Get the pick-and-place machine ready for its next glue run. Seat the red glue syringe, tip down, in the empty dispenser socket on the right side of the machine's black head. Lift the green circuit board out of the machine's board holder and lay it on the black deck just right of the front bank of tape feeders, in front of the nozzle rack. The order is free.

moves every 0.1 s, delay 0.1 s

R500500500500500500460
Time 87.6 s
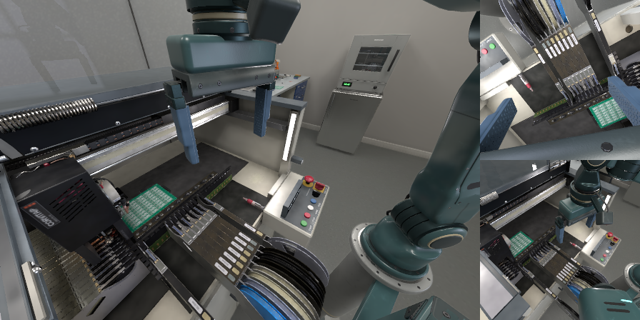C537 R498535302500600500421500439110

R501506505500499500460
R504516512500498500460
R506526519500497500500
R507533524500496500500
R508538529500496500460
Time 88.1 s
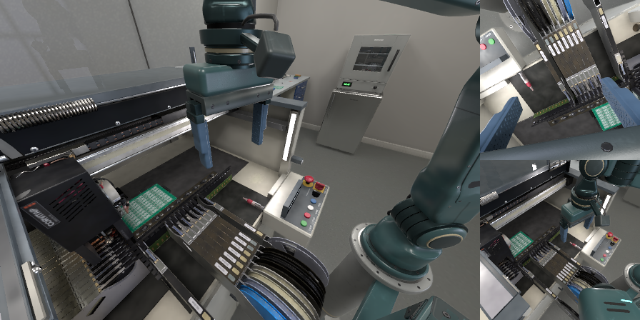C537 R500545310500600500424500435074

R509539531500495500476
R509541532500495500500
R509542532500495500500
R509542531501495500500
R509542531501495500500
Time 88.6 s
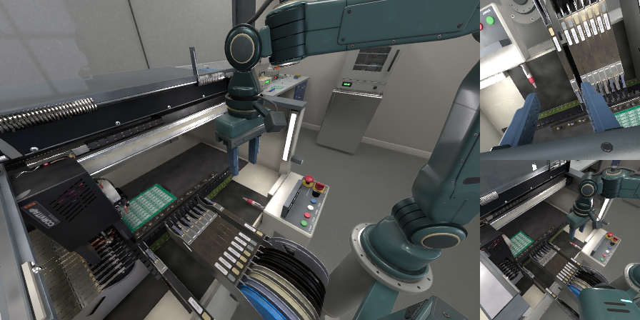C537 R504565325500600499429500429050

R509541531500495500500
R509541532500495500500
R510541531501495500500
R510542531501495500500
R509542531501496501500
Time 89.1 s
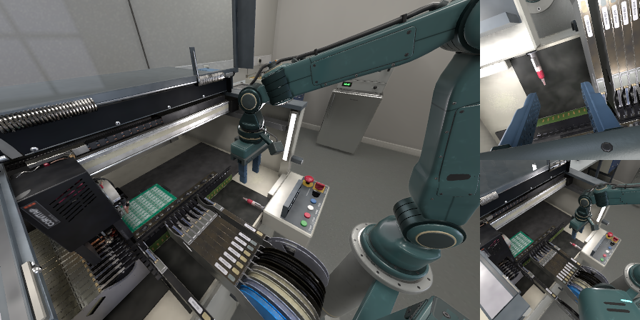C537 R510590343500600500437500422050

R508543531501496501500
R507545527502496502500
R505547522503496505500
R503548516505497507500
R500546511507499508500
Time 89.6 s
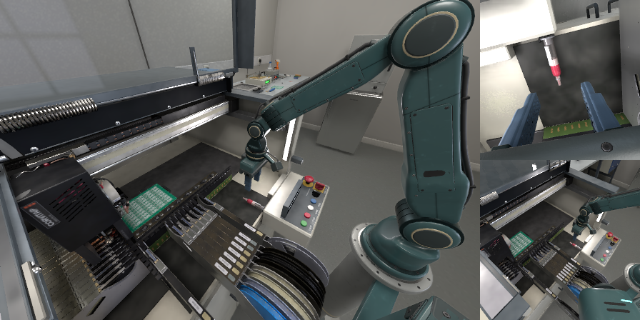C537 R513614357493600504443500418050

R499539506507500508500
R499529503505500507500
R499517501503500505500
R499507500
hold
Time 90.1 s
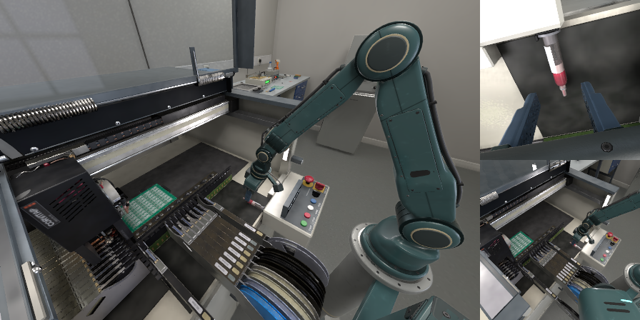C537 R513628358483598512443500418050

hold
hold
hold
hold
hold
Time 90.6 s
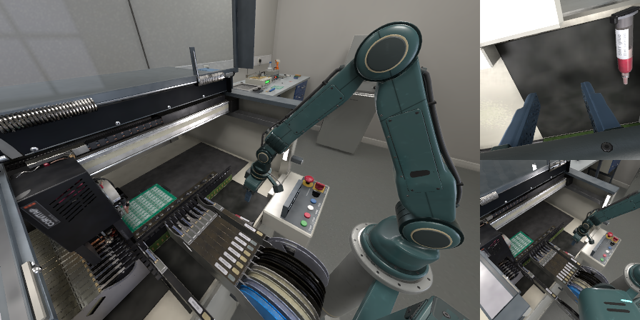C537 R513628358483598512443500418050

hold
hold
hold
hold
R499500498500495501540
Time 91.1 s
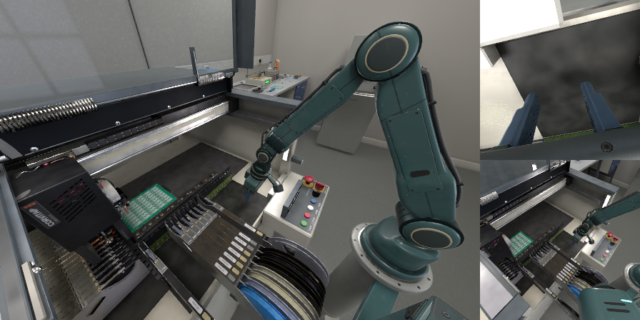C537 R512628358483598512443500418050

R497500496500490501540
R496500494500486502540
R495500493500483502540
R495500492500481502540
R495500491499481502540
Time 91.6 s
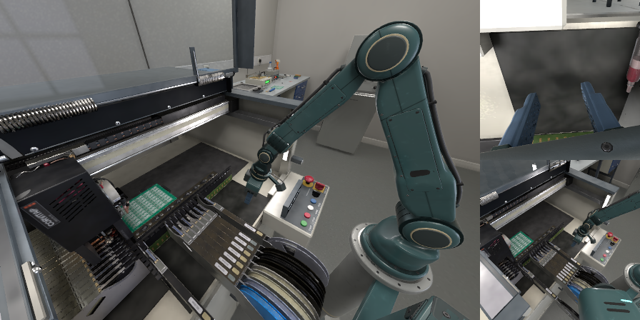C537 R511628355478597507463499407050

R495500491499481502540
R495500492500481502533
R495500492500481502500
R495500491499481502500
R496500491499481501500
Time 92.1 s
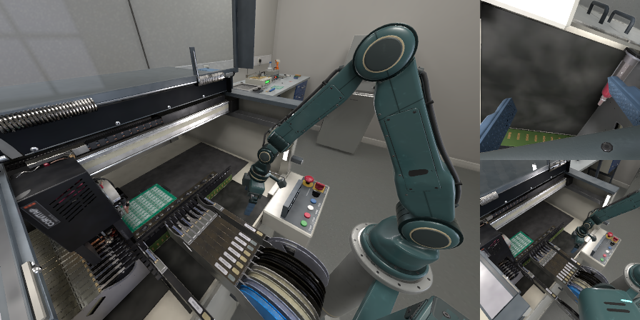C537 R508628350474596497502497400110

R496500492500481501500
R495500491500481502500
R495500490500481502500
R495501490499481502500
R495502490499481502500
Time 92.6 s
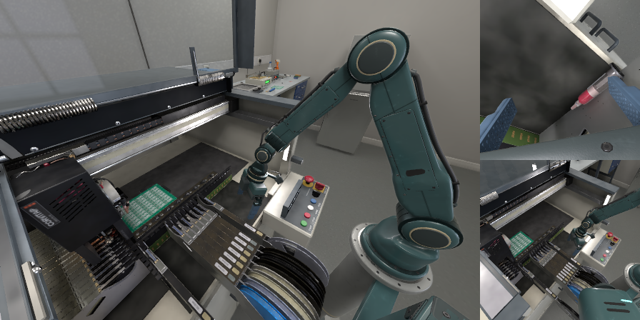C537 R505628345474596487537497407110

R495503488499480502500
R494504487500481502500
R493506486500481502500
R492507486500481502500
R493507486499482502500
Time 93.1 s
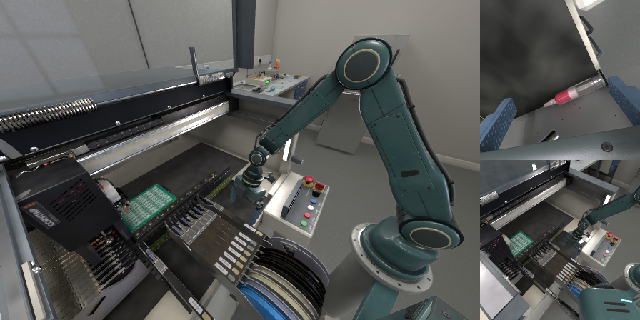C537 R502631338477595477568499426110

R494506487499484502500
R495505489500487501500
R496504493500491501500
hold
R500500499500499500500
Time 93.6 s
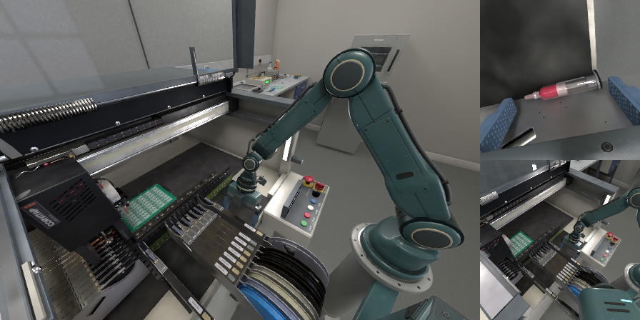C537 R499633334480594472581500442110

hold
hold
hold
R498506499
R497512497
R497514496
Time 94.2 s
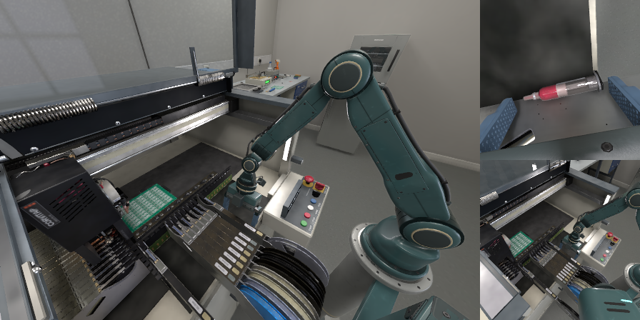C537 R499635333481594472582500442110

R498512497
R499506498
R499502499
hold
hold
R500500500500500501489
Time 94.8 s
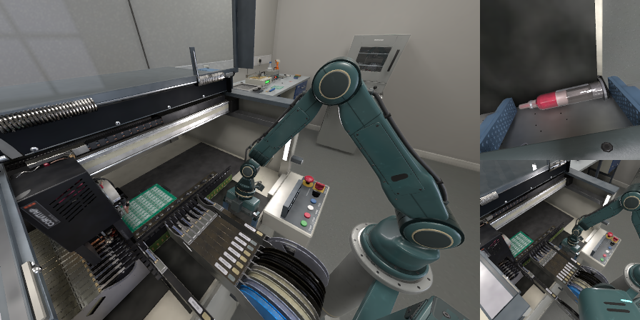C537 R498639332480594472581500442110

hold
hold
hold
R501500502
R505499508
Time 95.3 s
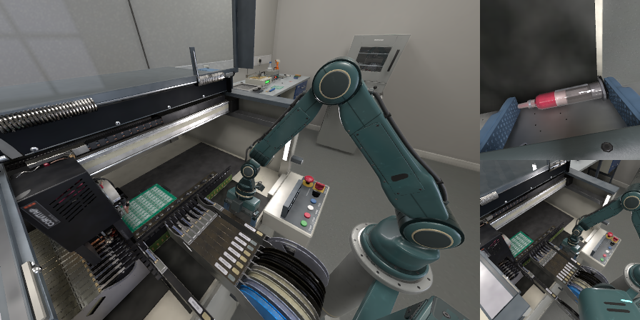C537 R498639332480594472581500442101

R510498515500500500497
R514498520500500500497
R515499521
R513500518
R511501515
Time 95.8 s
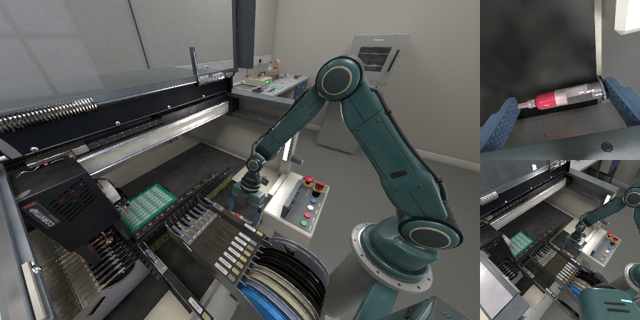C537 R504638341480594472581500442101

R509501513
R507502511
R504501506
hold
hold
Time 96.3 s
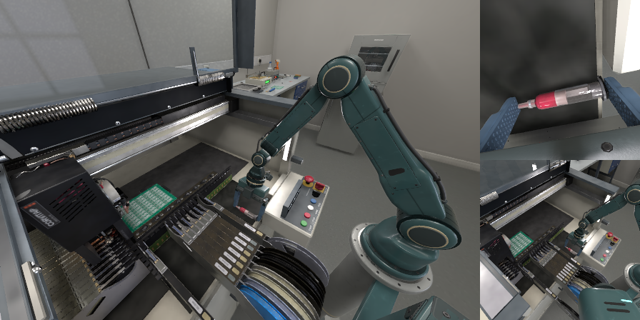C537 R508638346480594472582500442101

hold
R500500500500500500509
hold
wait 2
R500495500500502500500
R499485500500505499500
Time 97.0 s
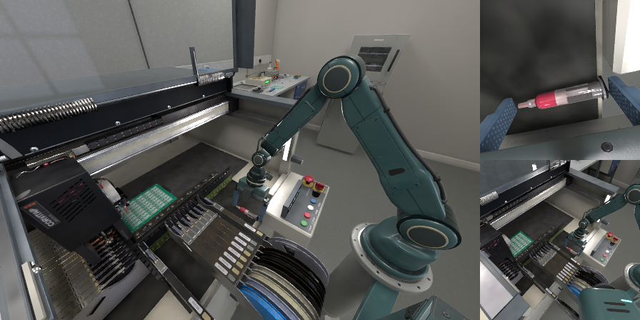C537 R508638346480594472581500442110

R499482501499509499500
R499486501499513498500
R498493501499516498500
R497496501499517498500
R498497501499517498500
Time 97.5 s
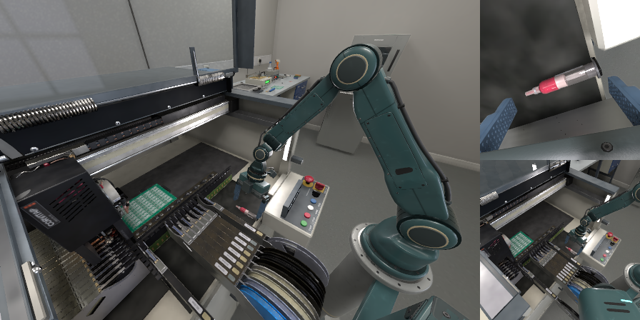C537 R507632346477594476567497425110

R498496502499518498500
R498497501498518498500
R498497501498518498500
R498497501499518498500
R498497502499518498500
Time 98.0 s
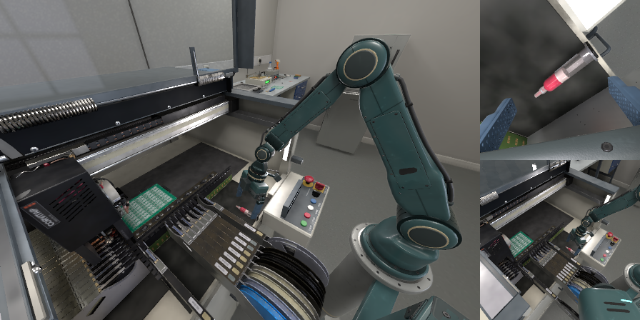C537 R506630347473595482538493408110

R498497502499517498500
R499497502499516498500
R499497501499513498500
R499498500499510499500
R499499501500506499500
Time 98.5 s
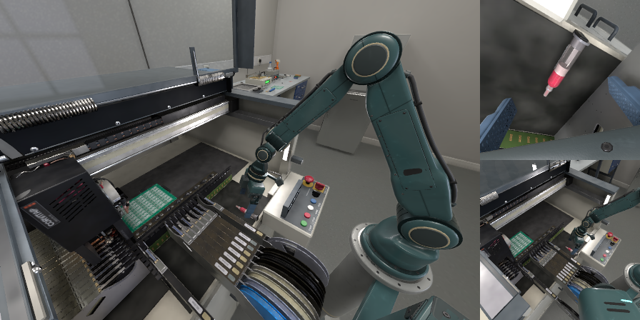C537 R505629348472595487512490401110

hold
R500500500500500500500
hold
hold
R500501500500504500460
R499502500499509499460
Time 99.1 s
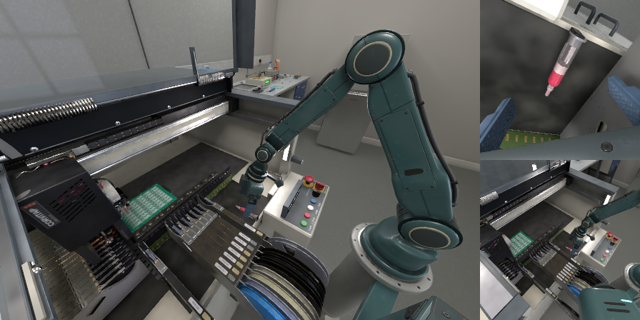C537 R505628348472595489504490401110

R499502500499514498460
R499503500500517498460
R500504500500519498460
R500504500499519498465
R500504499499519498500
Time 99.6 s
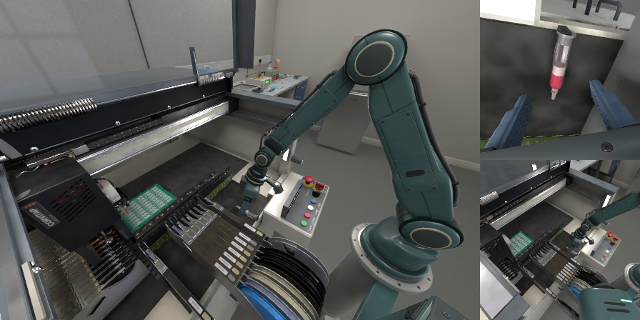C537 R505630348473596496476489403064

R500504499499518498500
R500503500499517498500
R499503500499515498500
R499507500500512498500
R500512500500507499500
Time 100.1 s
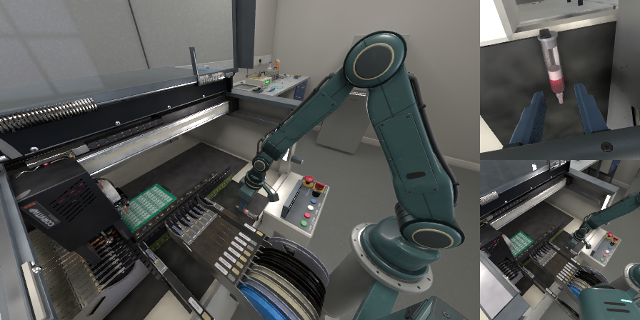C537 R505633348477597503446489417035

R500516500
R501516500
R500509500500500500500
R500503500
hold
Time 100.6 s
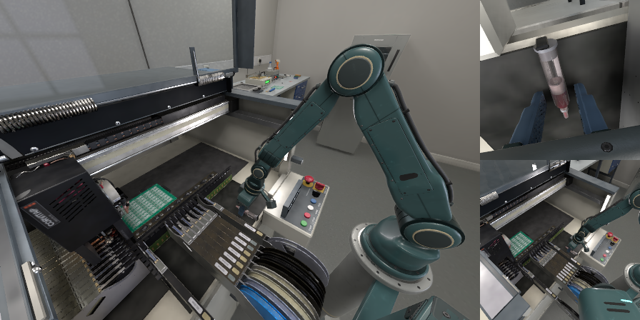C537 R505638348477597503444490418035

hold
R500500500500500500465
hold
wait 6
R499494501
R498484502
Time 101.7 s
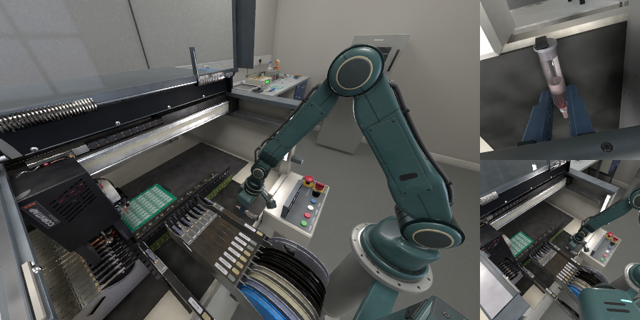C537 R505638348477597503444490418017

R496474503
R494470503
R493466505
R492463506
R492467506
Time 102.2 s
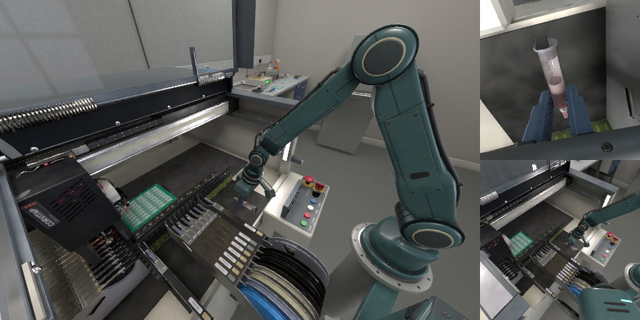C537 R502623350477597503444490418017

R494474504
R496484502
hold
hold
hold
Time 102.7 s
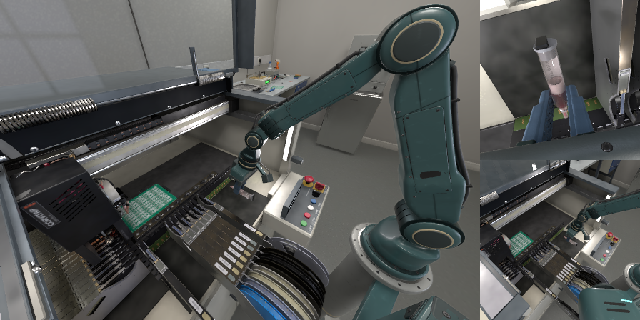C537 R500613351477597503444489418017

hold
R499496500496503500500
R497493499492505500500
R495489498489508500500
R494487498486510500500
R492486497485510500500
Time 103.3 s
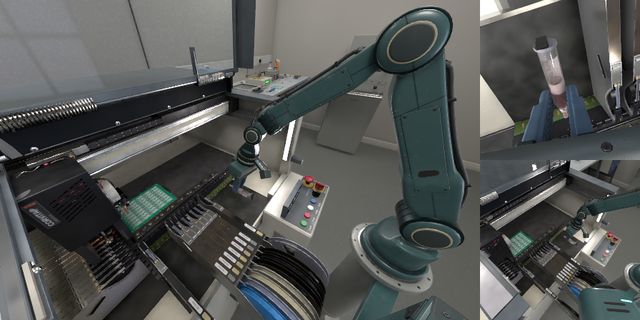C537 R498610350477597493437480425017

R490486496485511500500
R488486495485511500500
R487487494484511500500
R486487493484511500500
R484487493484511501500
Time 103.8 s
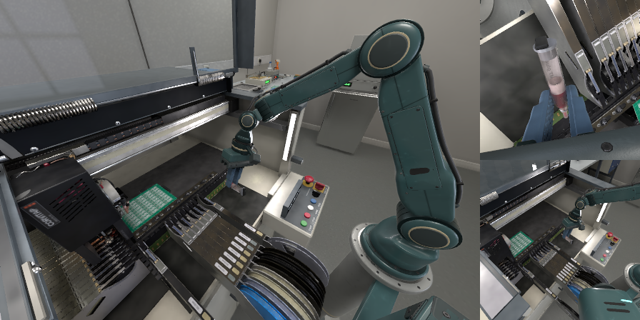C537 R492602348474592471423462448017

R482488492484511501500
R482489492484511500500
R481488492484511500500
R480489491485511500500
R479489490485511500500
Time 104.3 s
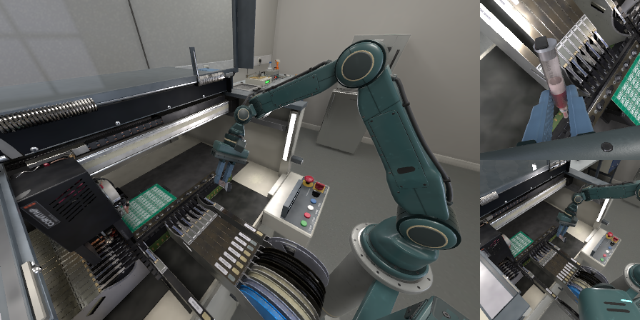C537 R483596344465581452416451477017

R478490491484511500500
R477490491484511500500
R477491491484511501500
R477491490485511501500
R477491490484511500500
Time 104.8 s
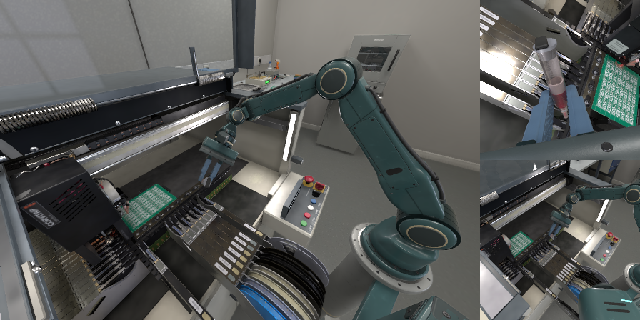C537 R471591339454565439415449509017

R477492490485511500500
R476493491485511500500
R476493491484511500500
R476493491484511500500
R477494491485511501500
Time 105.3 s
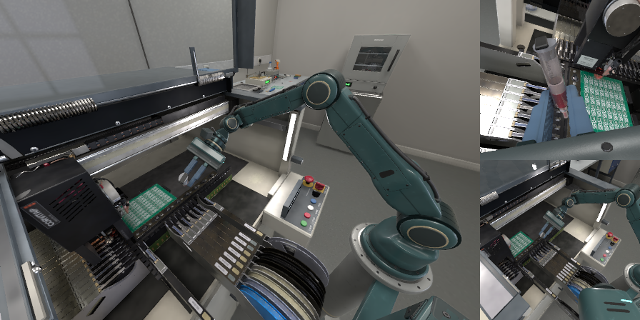C537 R458587333442547434419457540017

R478495491485511501500
R479496492485511500500
R479496493485512500500
R479497493485511500500
R480497493485511500500
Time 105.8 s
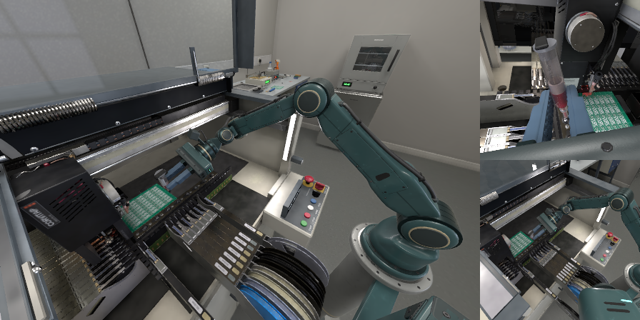C537 R446584329428528437431472566017

R482497494485511500500
R482498494484511500500
R483500496484511500500
R485500496485511500500
R487500497486511500500
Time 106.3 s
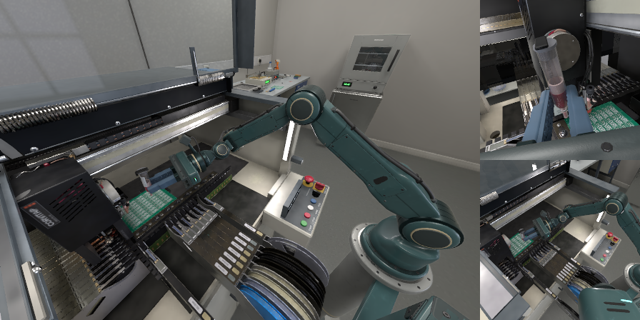C537 R436583326416511447446494584017

R489501497487510500500
R491501498490507500500
R494501499493505500500
hold
R500500500499501500500
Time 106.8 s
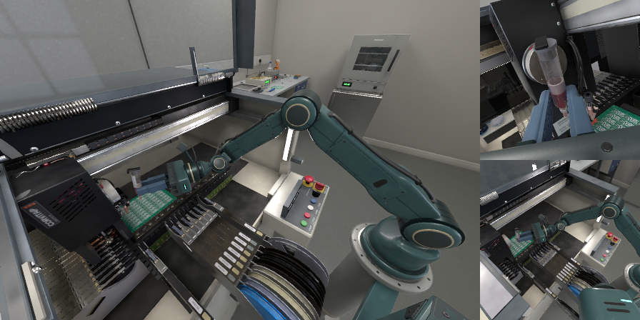C537 R432583325409502458458511590017

R500500500
hold
hold
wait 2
R491500504
R482501508
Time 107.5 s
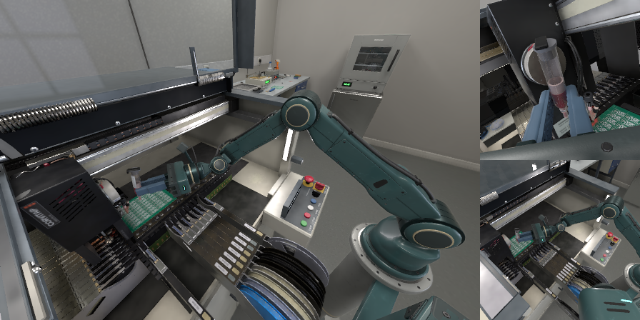C537 R431583325409502458458511590017

R476502510
R475502510
R478501506
R483501501
R488502497
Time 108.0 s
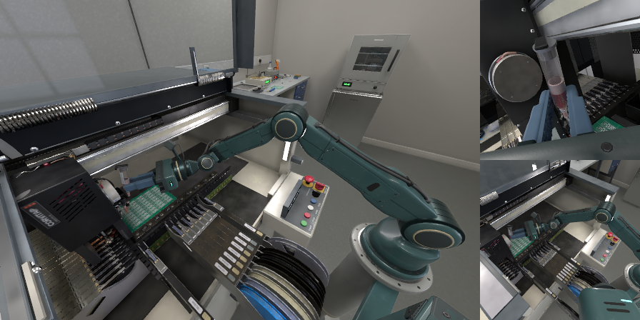C537 R419584329409502458458511590017

R491503496
R495503498
R498503499
R499503499
R500504499
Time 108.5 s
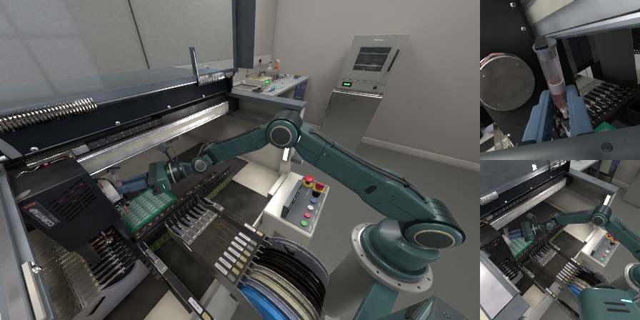C537 R416586328409502458459511590017

R500505499
R499506500
R499506500
R500506499
R500506499
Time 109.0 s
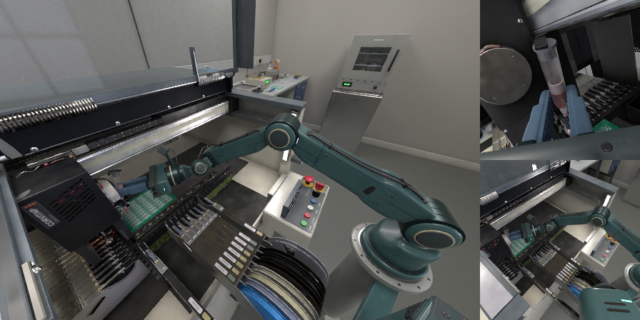C537 R416588328409502458458511590017

R501507499
R501507500
R501507500
R501507501501500499500
R500508501
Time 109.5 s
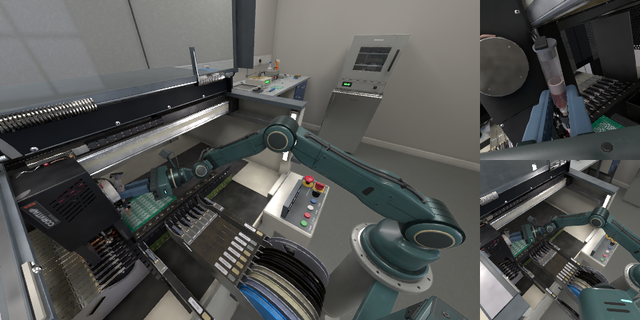C537 R416590327409501458458511590017

R500508501
R500508500
R500508500
R500508500
R500508500
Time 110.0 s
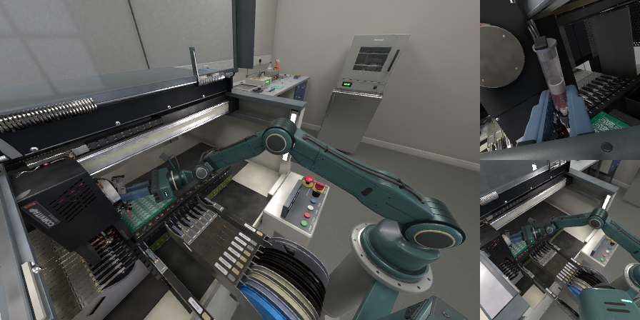C537 R416593327409502458459511590017

R500509500
R500510499
R499510499501500498500
R500511498501499497500
R501512498501499496500
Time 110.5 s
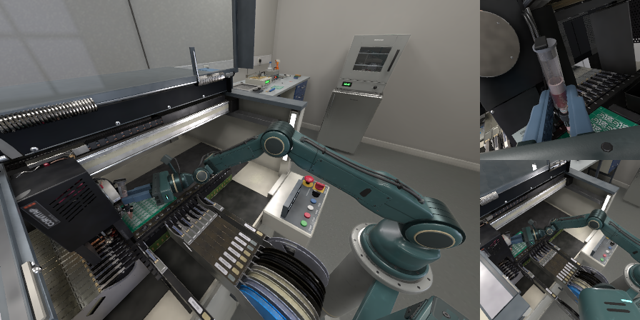C537 R416596327409503458458510590017

R501514498501500496500
R501516497501500495500
R501517497
hold
R502517497501499495500
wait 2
R500510498500499497500
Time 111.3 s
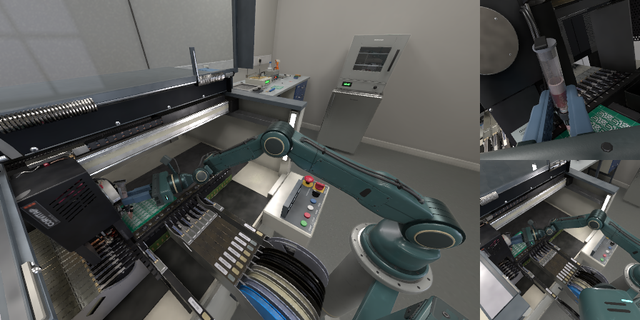C537 R415596327409503458459510590017

R500504499500500498500
R500499499500500499500
R500494500500500500500
R500491500
R500490500500500500500
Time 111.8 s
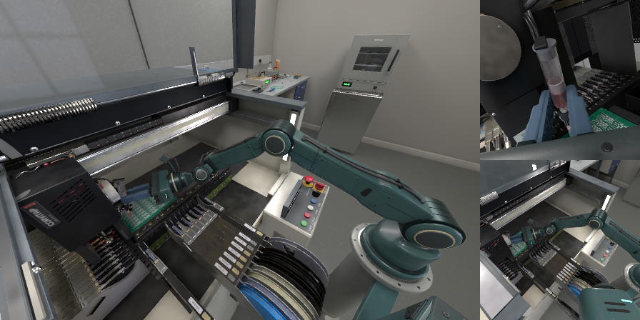C537 R416594327409503458459510590017

R500490500
R500491500500500500500
R500493500
R500494500
hold
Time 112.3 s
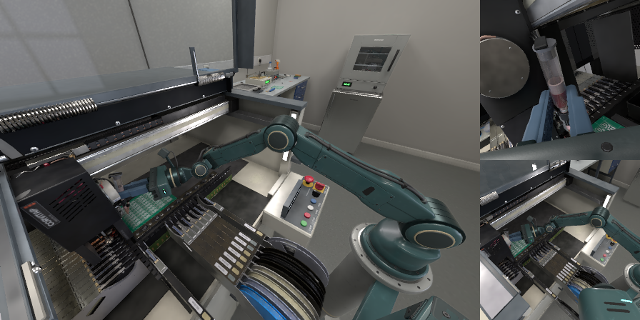C537 R416589327409502458459510590017

hold
hold
R500500500500500501515
hold
R500500500500500500500
hold
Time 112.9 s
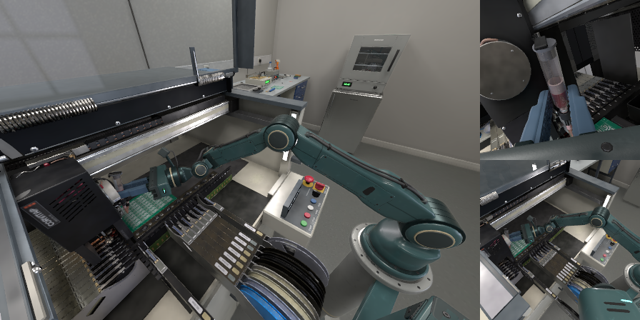C537 R416589327409502458459510590032

hold
hold
R504499502
R511499505
R518499509
R522500511
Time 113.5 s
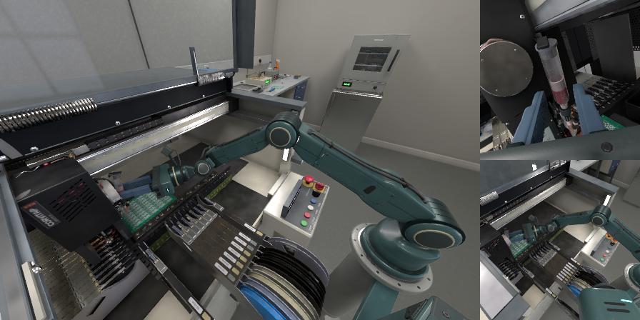C537 R420589329409502458459510590032

R521500510
R517500507
R511500505
R504499502
hold
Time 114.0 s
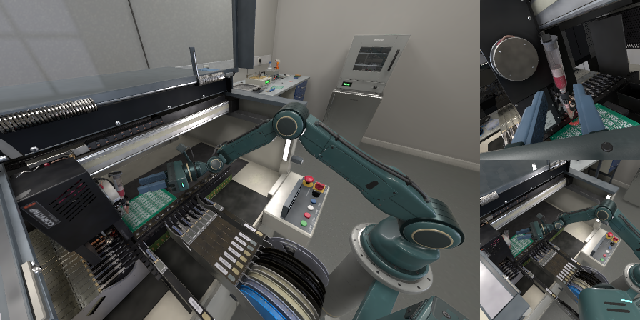C537 R427589333409502458459510590032

hold
R502501501504498501540
R504501502508497503540
R506500503513496504540
R507500503516495505540
R508500504517494505540
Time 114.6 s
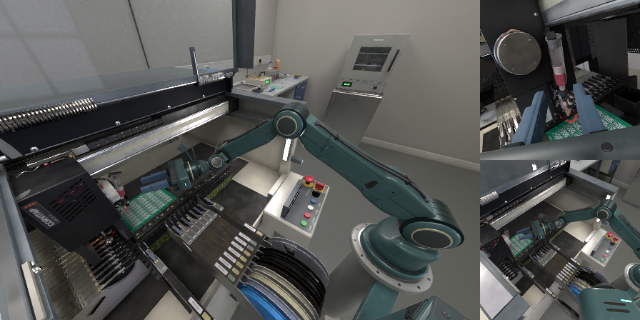C537 R429589333411504454454496589032

R508501505517494505540
R508501506517494505540
R508502506517494505540
R508501507517494505540
R508501507517494505500
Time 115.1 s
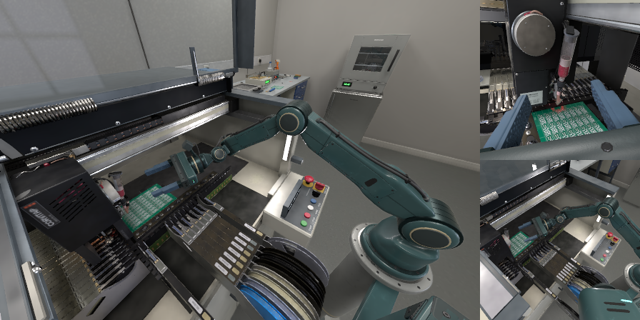C537 R434589336416512447447464577072

R507502508518494506500
R507503508518494506500
R507504508517495505500
R506503508517495505500
R506504508517494505500
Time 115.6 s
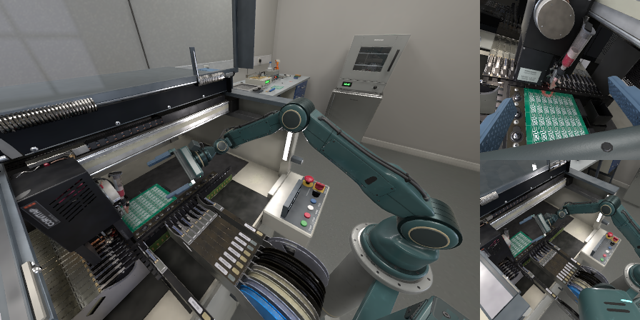C537 R438591341420521444445437554110

R506504508517494505500
R505505507517494505500
R504505507518494505500
R503506507517494505500
R502506506517494505500
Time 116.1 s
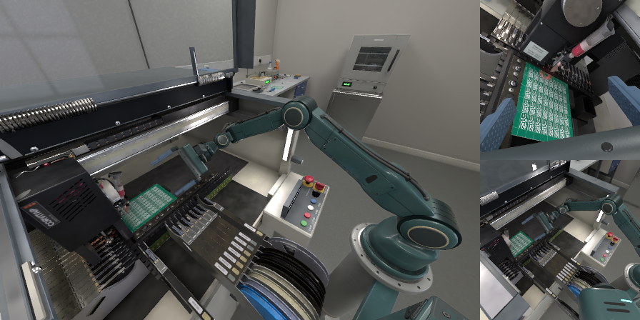C537 R440593345424532444448418524110

R501508505517495505500
R500508504517495506500
R499509504518494505500
R498510503518494505500
R497511502517494505500
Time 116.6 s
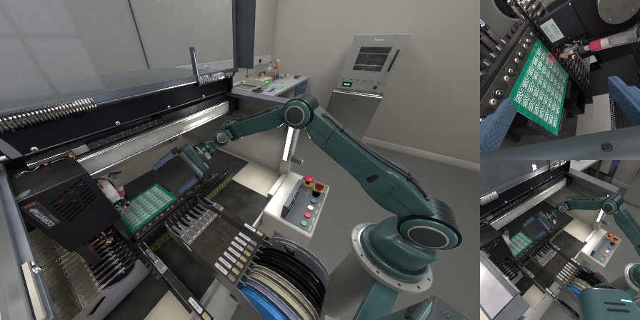C537 R440597347426542448456411491110

R497512500517494505500
R496511499516495505500
R495511499515495505500
R495509499512496503500
R496506499508498502500
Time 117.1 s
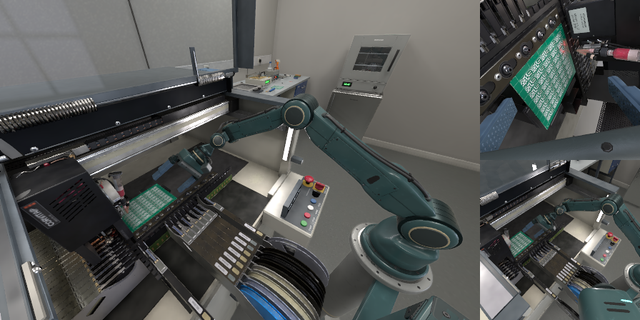C537 R438604347427550454467414460110

R498503500504499501500
hold
R500500500
hold
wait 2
R495504497
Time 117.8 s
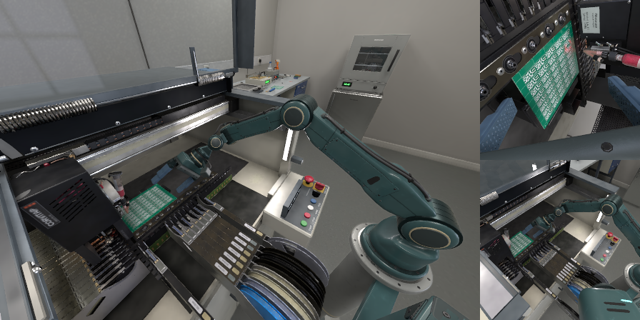C537 R437605347427551455468416456110

R490507494
R487509492
R487508492499500501500
R490506494498500501500
R493502497497500502500
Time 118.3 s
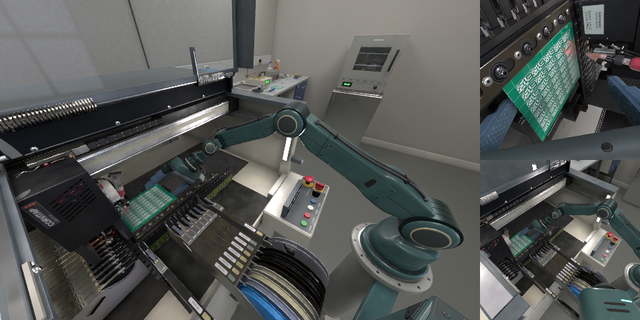C537 R432608344426550455469415457110

R496498499495501502500
R498495500493501502500
R499493501493500503500
R500494502493500503500
R500495502494500503500
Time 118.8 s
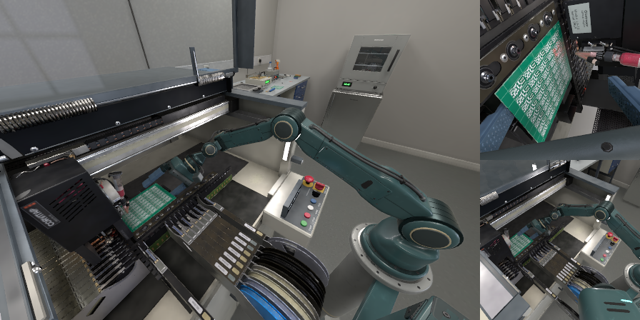C537 R430606344424542450472410467110

R499495501495500502500
R499497500496500501500
hold
hold
hold
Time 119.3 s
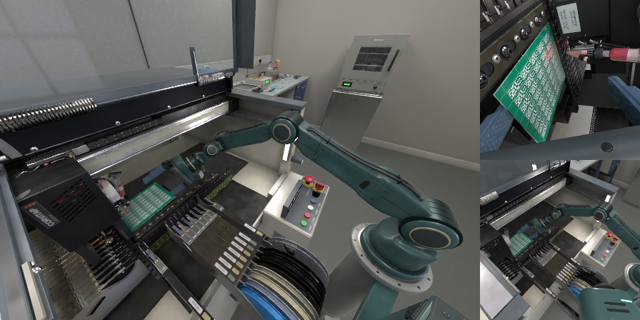C537 R430605344423537448474408472110

R500500500500500500460
R500500500500500500460
R500500500500500500460
hold
R500500500500500500460
R500500500500500500460
R500500500500500500460
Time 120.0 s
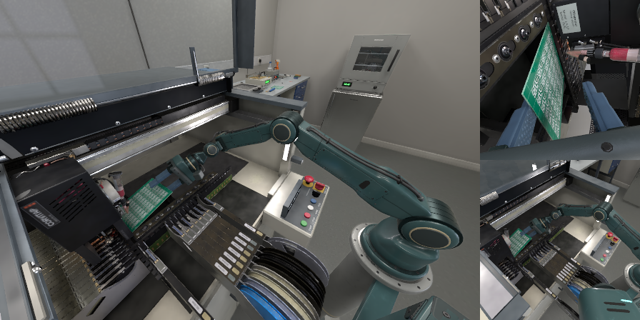C537 R430605344423537448474408472044

R500500500500500500467
hold
hold
R502498503
R506495509
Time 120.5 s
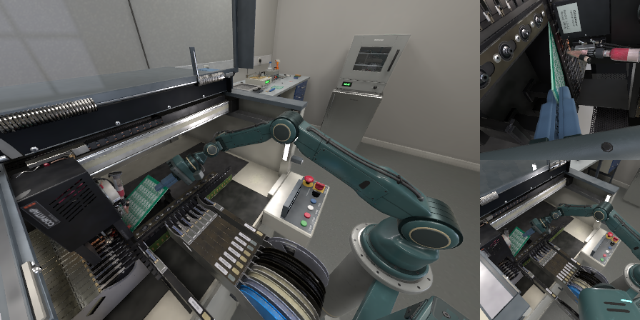C537 R430605344423537448474408472001

R510491515
R512487518
R512485518
R511485517
R508489511
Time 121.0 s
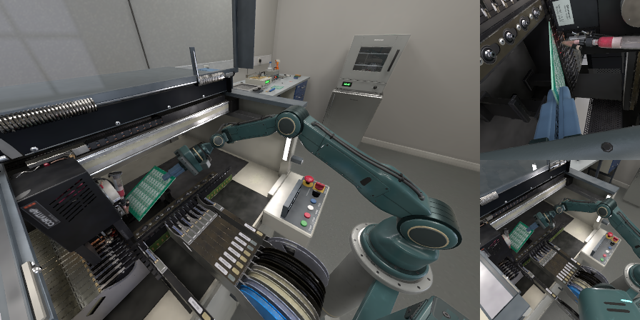C537 R436598353423537448474408472001

R504495506
hold
hold
R500500499
hold
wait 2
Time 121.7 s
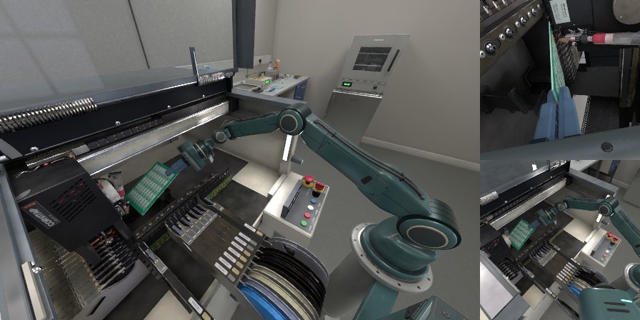C537 R437597354423537448474408472001

R508494501504500499500
R517488501508500497500
R527482502512500494500
R536480502514499492500
R545480503514499493500
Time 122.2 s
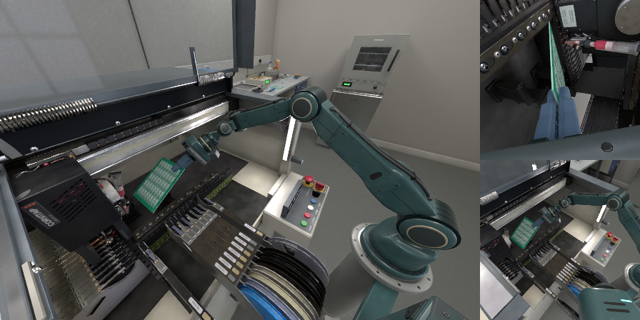C537 R448590355427551455467416457001

R550485503513500493500
R553489503511500494500
R554493502509499494500
R554496502507500494500
R554497502506500495500
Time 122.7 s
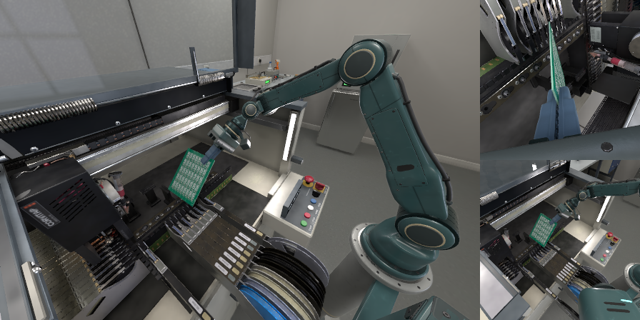C537 R473585356433566465460428443001

R554499502506500496500
R553502501506500495500
R543514499505499496500
R530528498504499497500
R513537497502500498500
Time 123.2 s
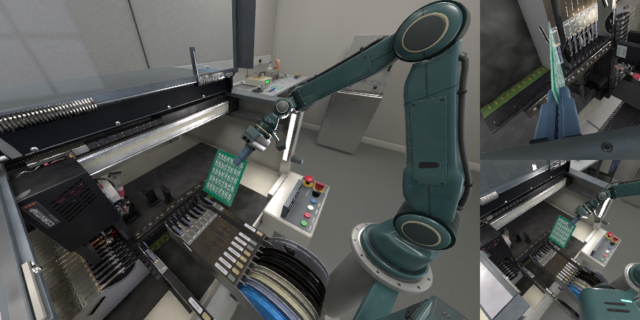C537 R501591356439574473455439435001

R501541495501500499500
R496538495
R495532496
R497522497
R498514498
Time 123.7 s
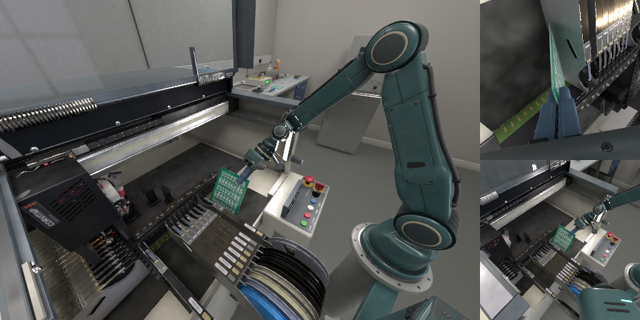C537 R500609354439575473454440435001

R499510499
R499508499
R499504499
hold
hold
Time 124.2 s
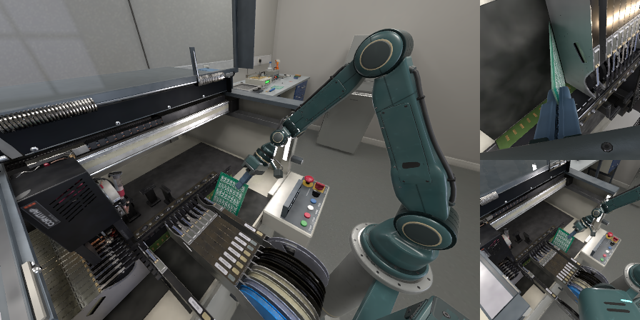C537 R499612354439575473454440435001

hold
R500500500500500500540
R500500500500500500540
R500500500500500500540
R500500500500500500540
R500500500500500500540
R500500500500500500540
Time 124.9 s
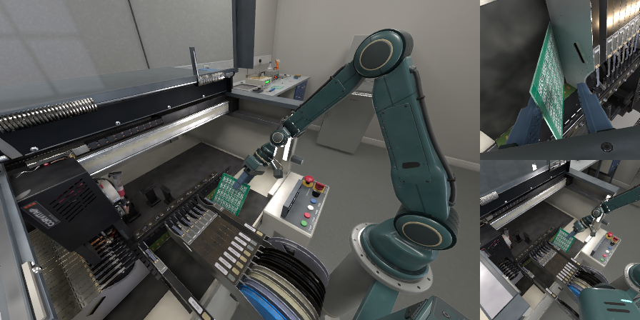C537 R499612354439575473454440435041

R500500500500500500540
R500500500500500500540
R500500500500500500540
R500500500500500500540
R500500500500500500529
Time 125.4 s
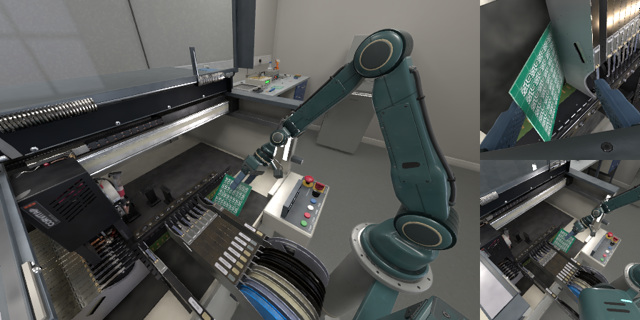C537 R499612354439575473454440435081

hold
hold
hold
R502505502
R504514505502500499500
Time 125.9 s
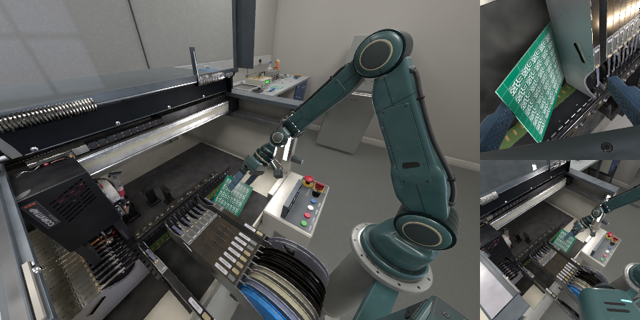C537 R500613354439575473454440435110

R506522508503500498500
R506525508503500498500
R505526507503500498500
R504523505502500498500
R504519504502500498500
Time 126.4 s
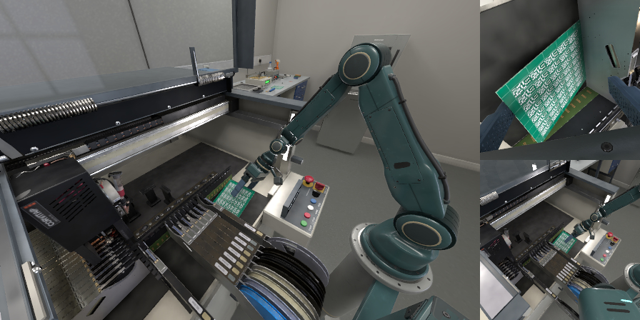C537 R502625358442578477452445432110

R504516504502500499500
R504511504502500499500
R504506505
R504502506
R504500507
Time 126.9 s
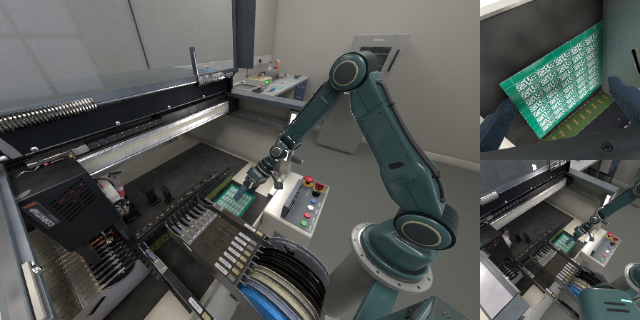C537 R504631360443580479451447431110

R503499505
hold
hold
hold
R501489501
R501476501499501500500
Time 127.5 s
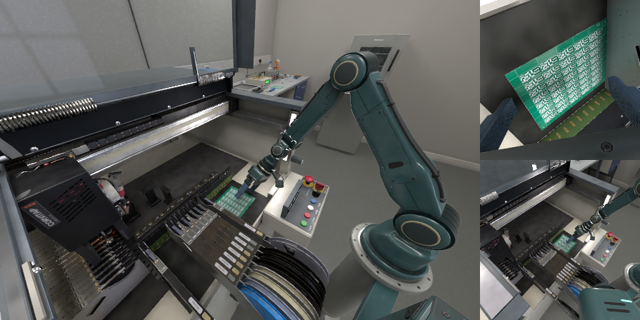C537 R505630361443580479451447431110

R498467497
R494463492500500500500
R492460489
R491461487
R492468489
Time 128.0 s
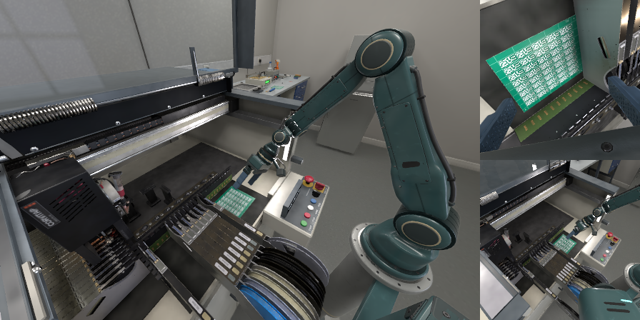C537 R503611358443580479451447431110

R494478492
R497488496
hold
hold
hold
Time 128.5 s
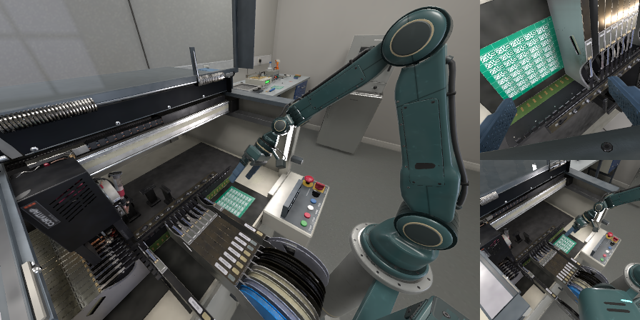C537 R501603355443580479451447431110

hold
hold
hold
hold
hold
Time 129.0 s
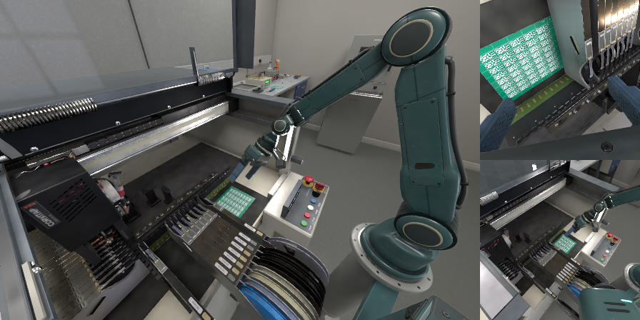C537 R501603355443580479451447431110

hold
hold
hold
hold
hold
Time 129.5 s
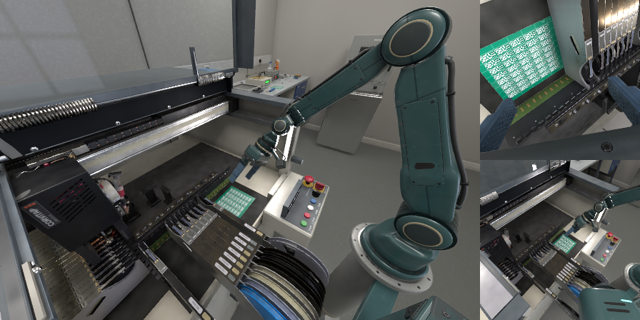C537 R501603355443580479451447431110

done
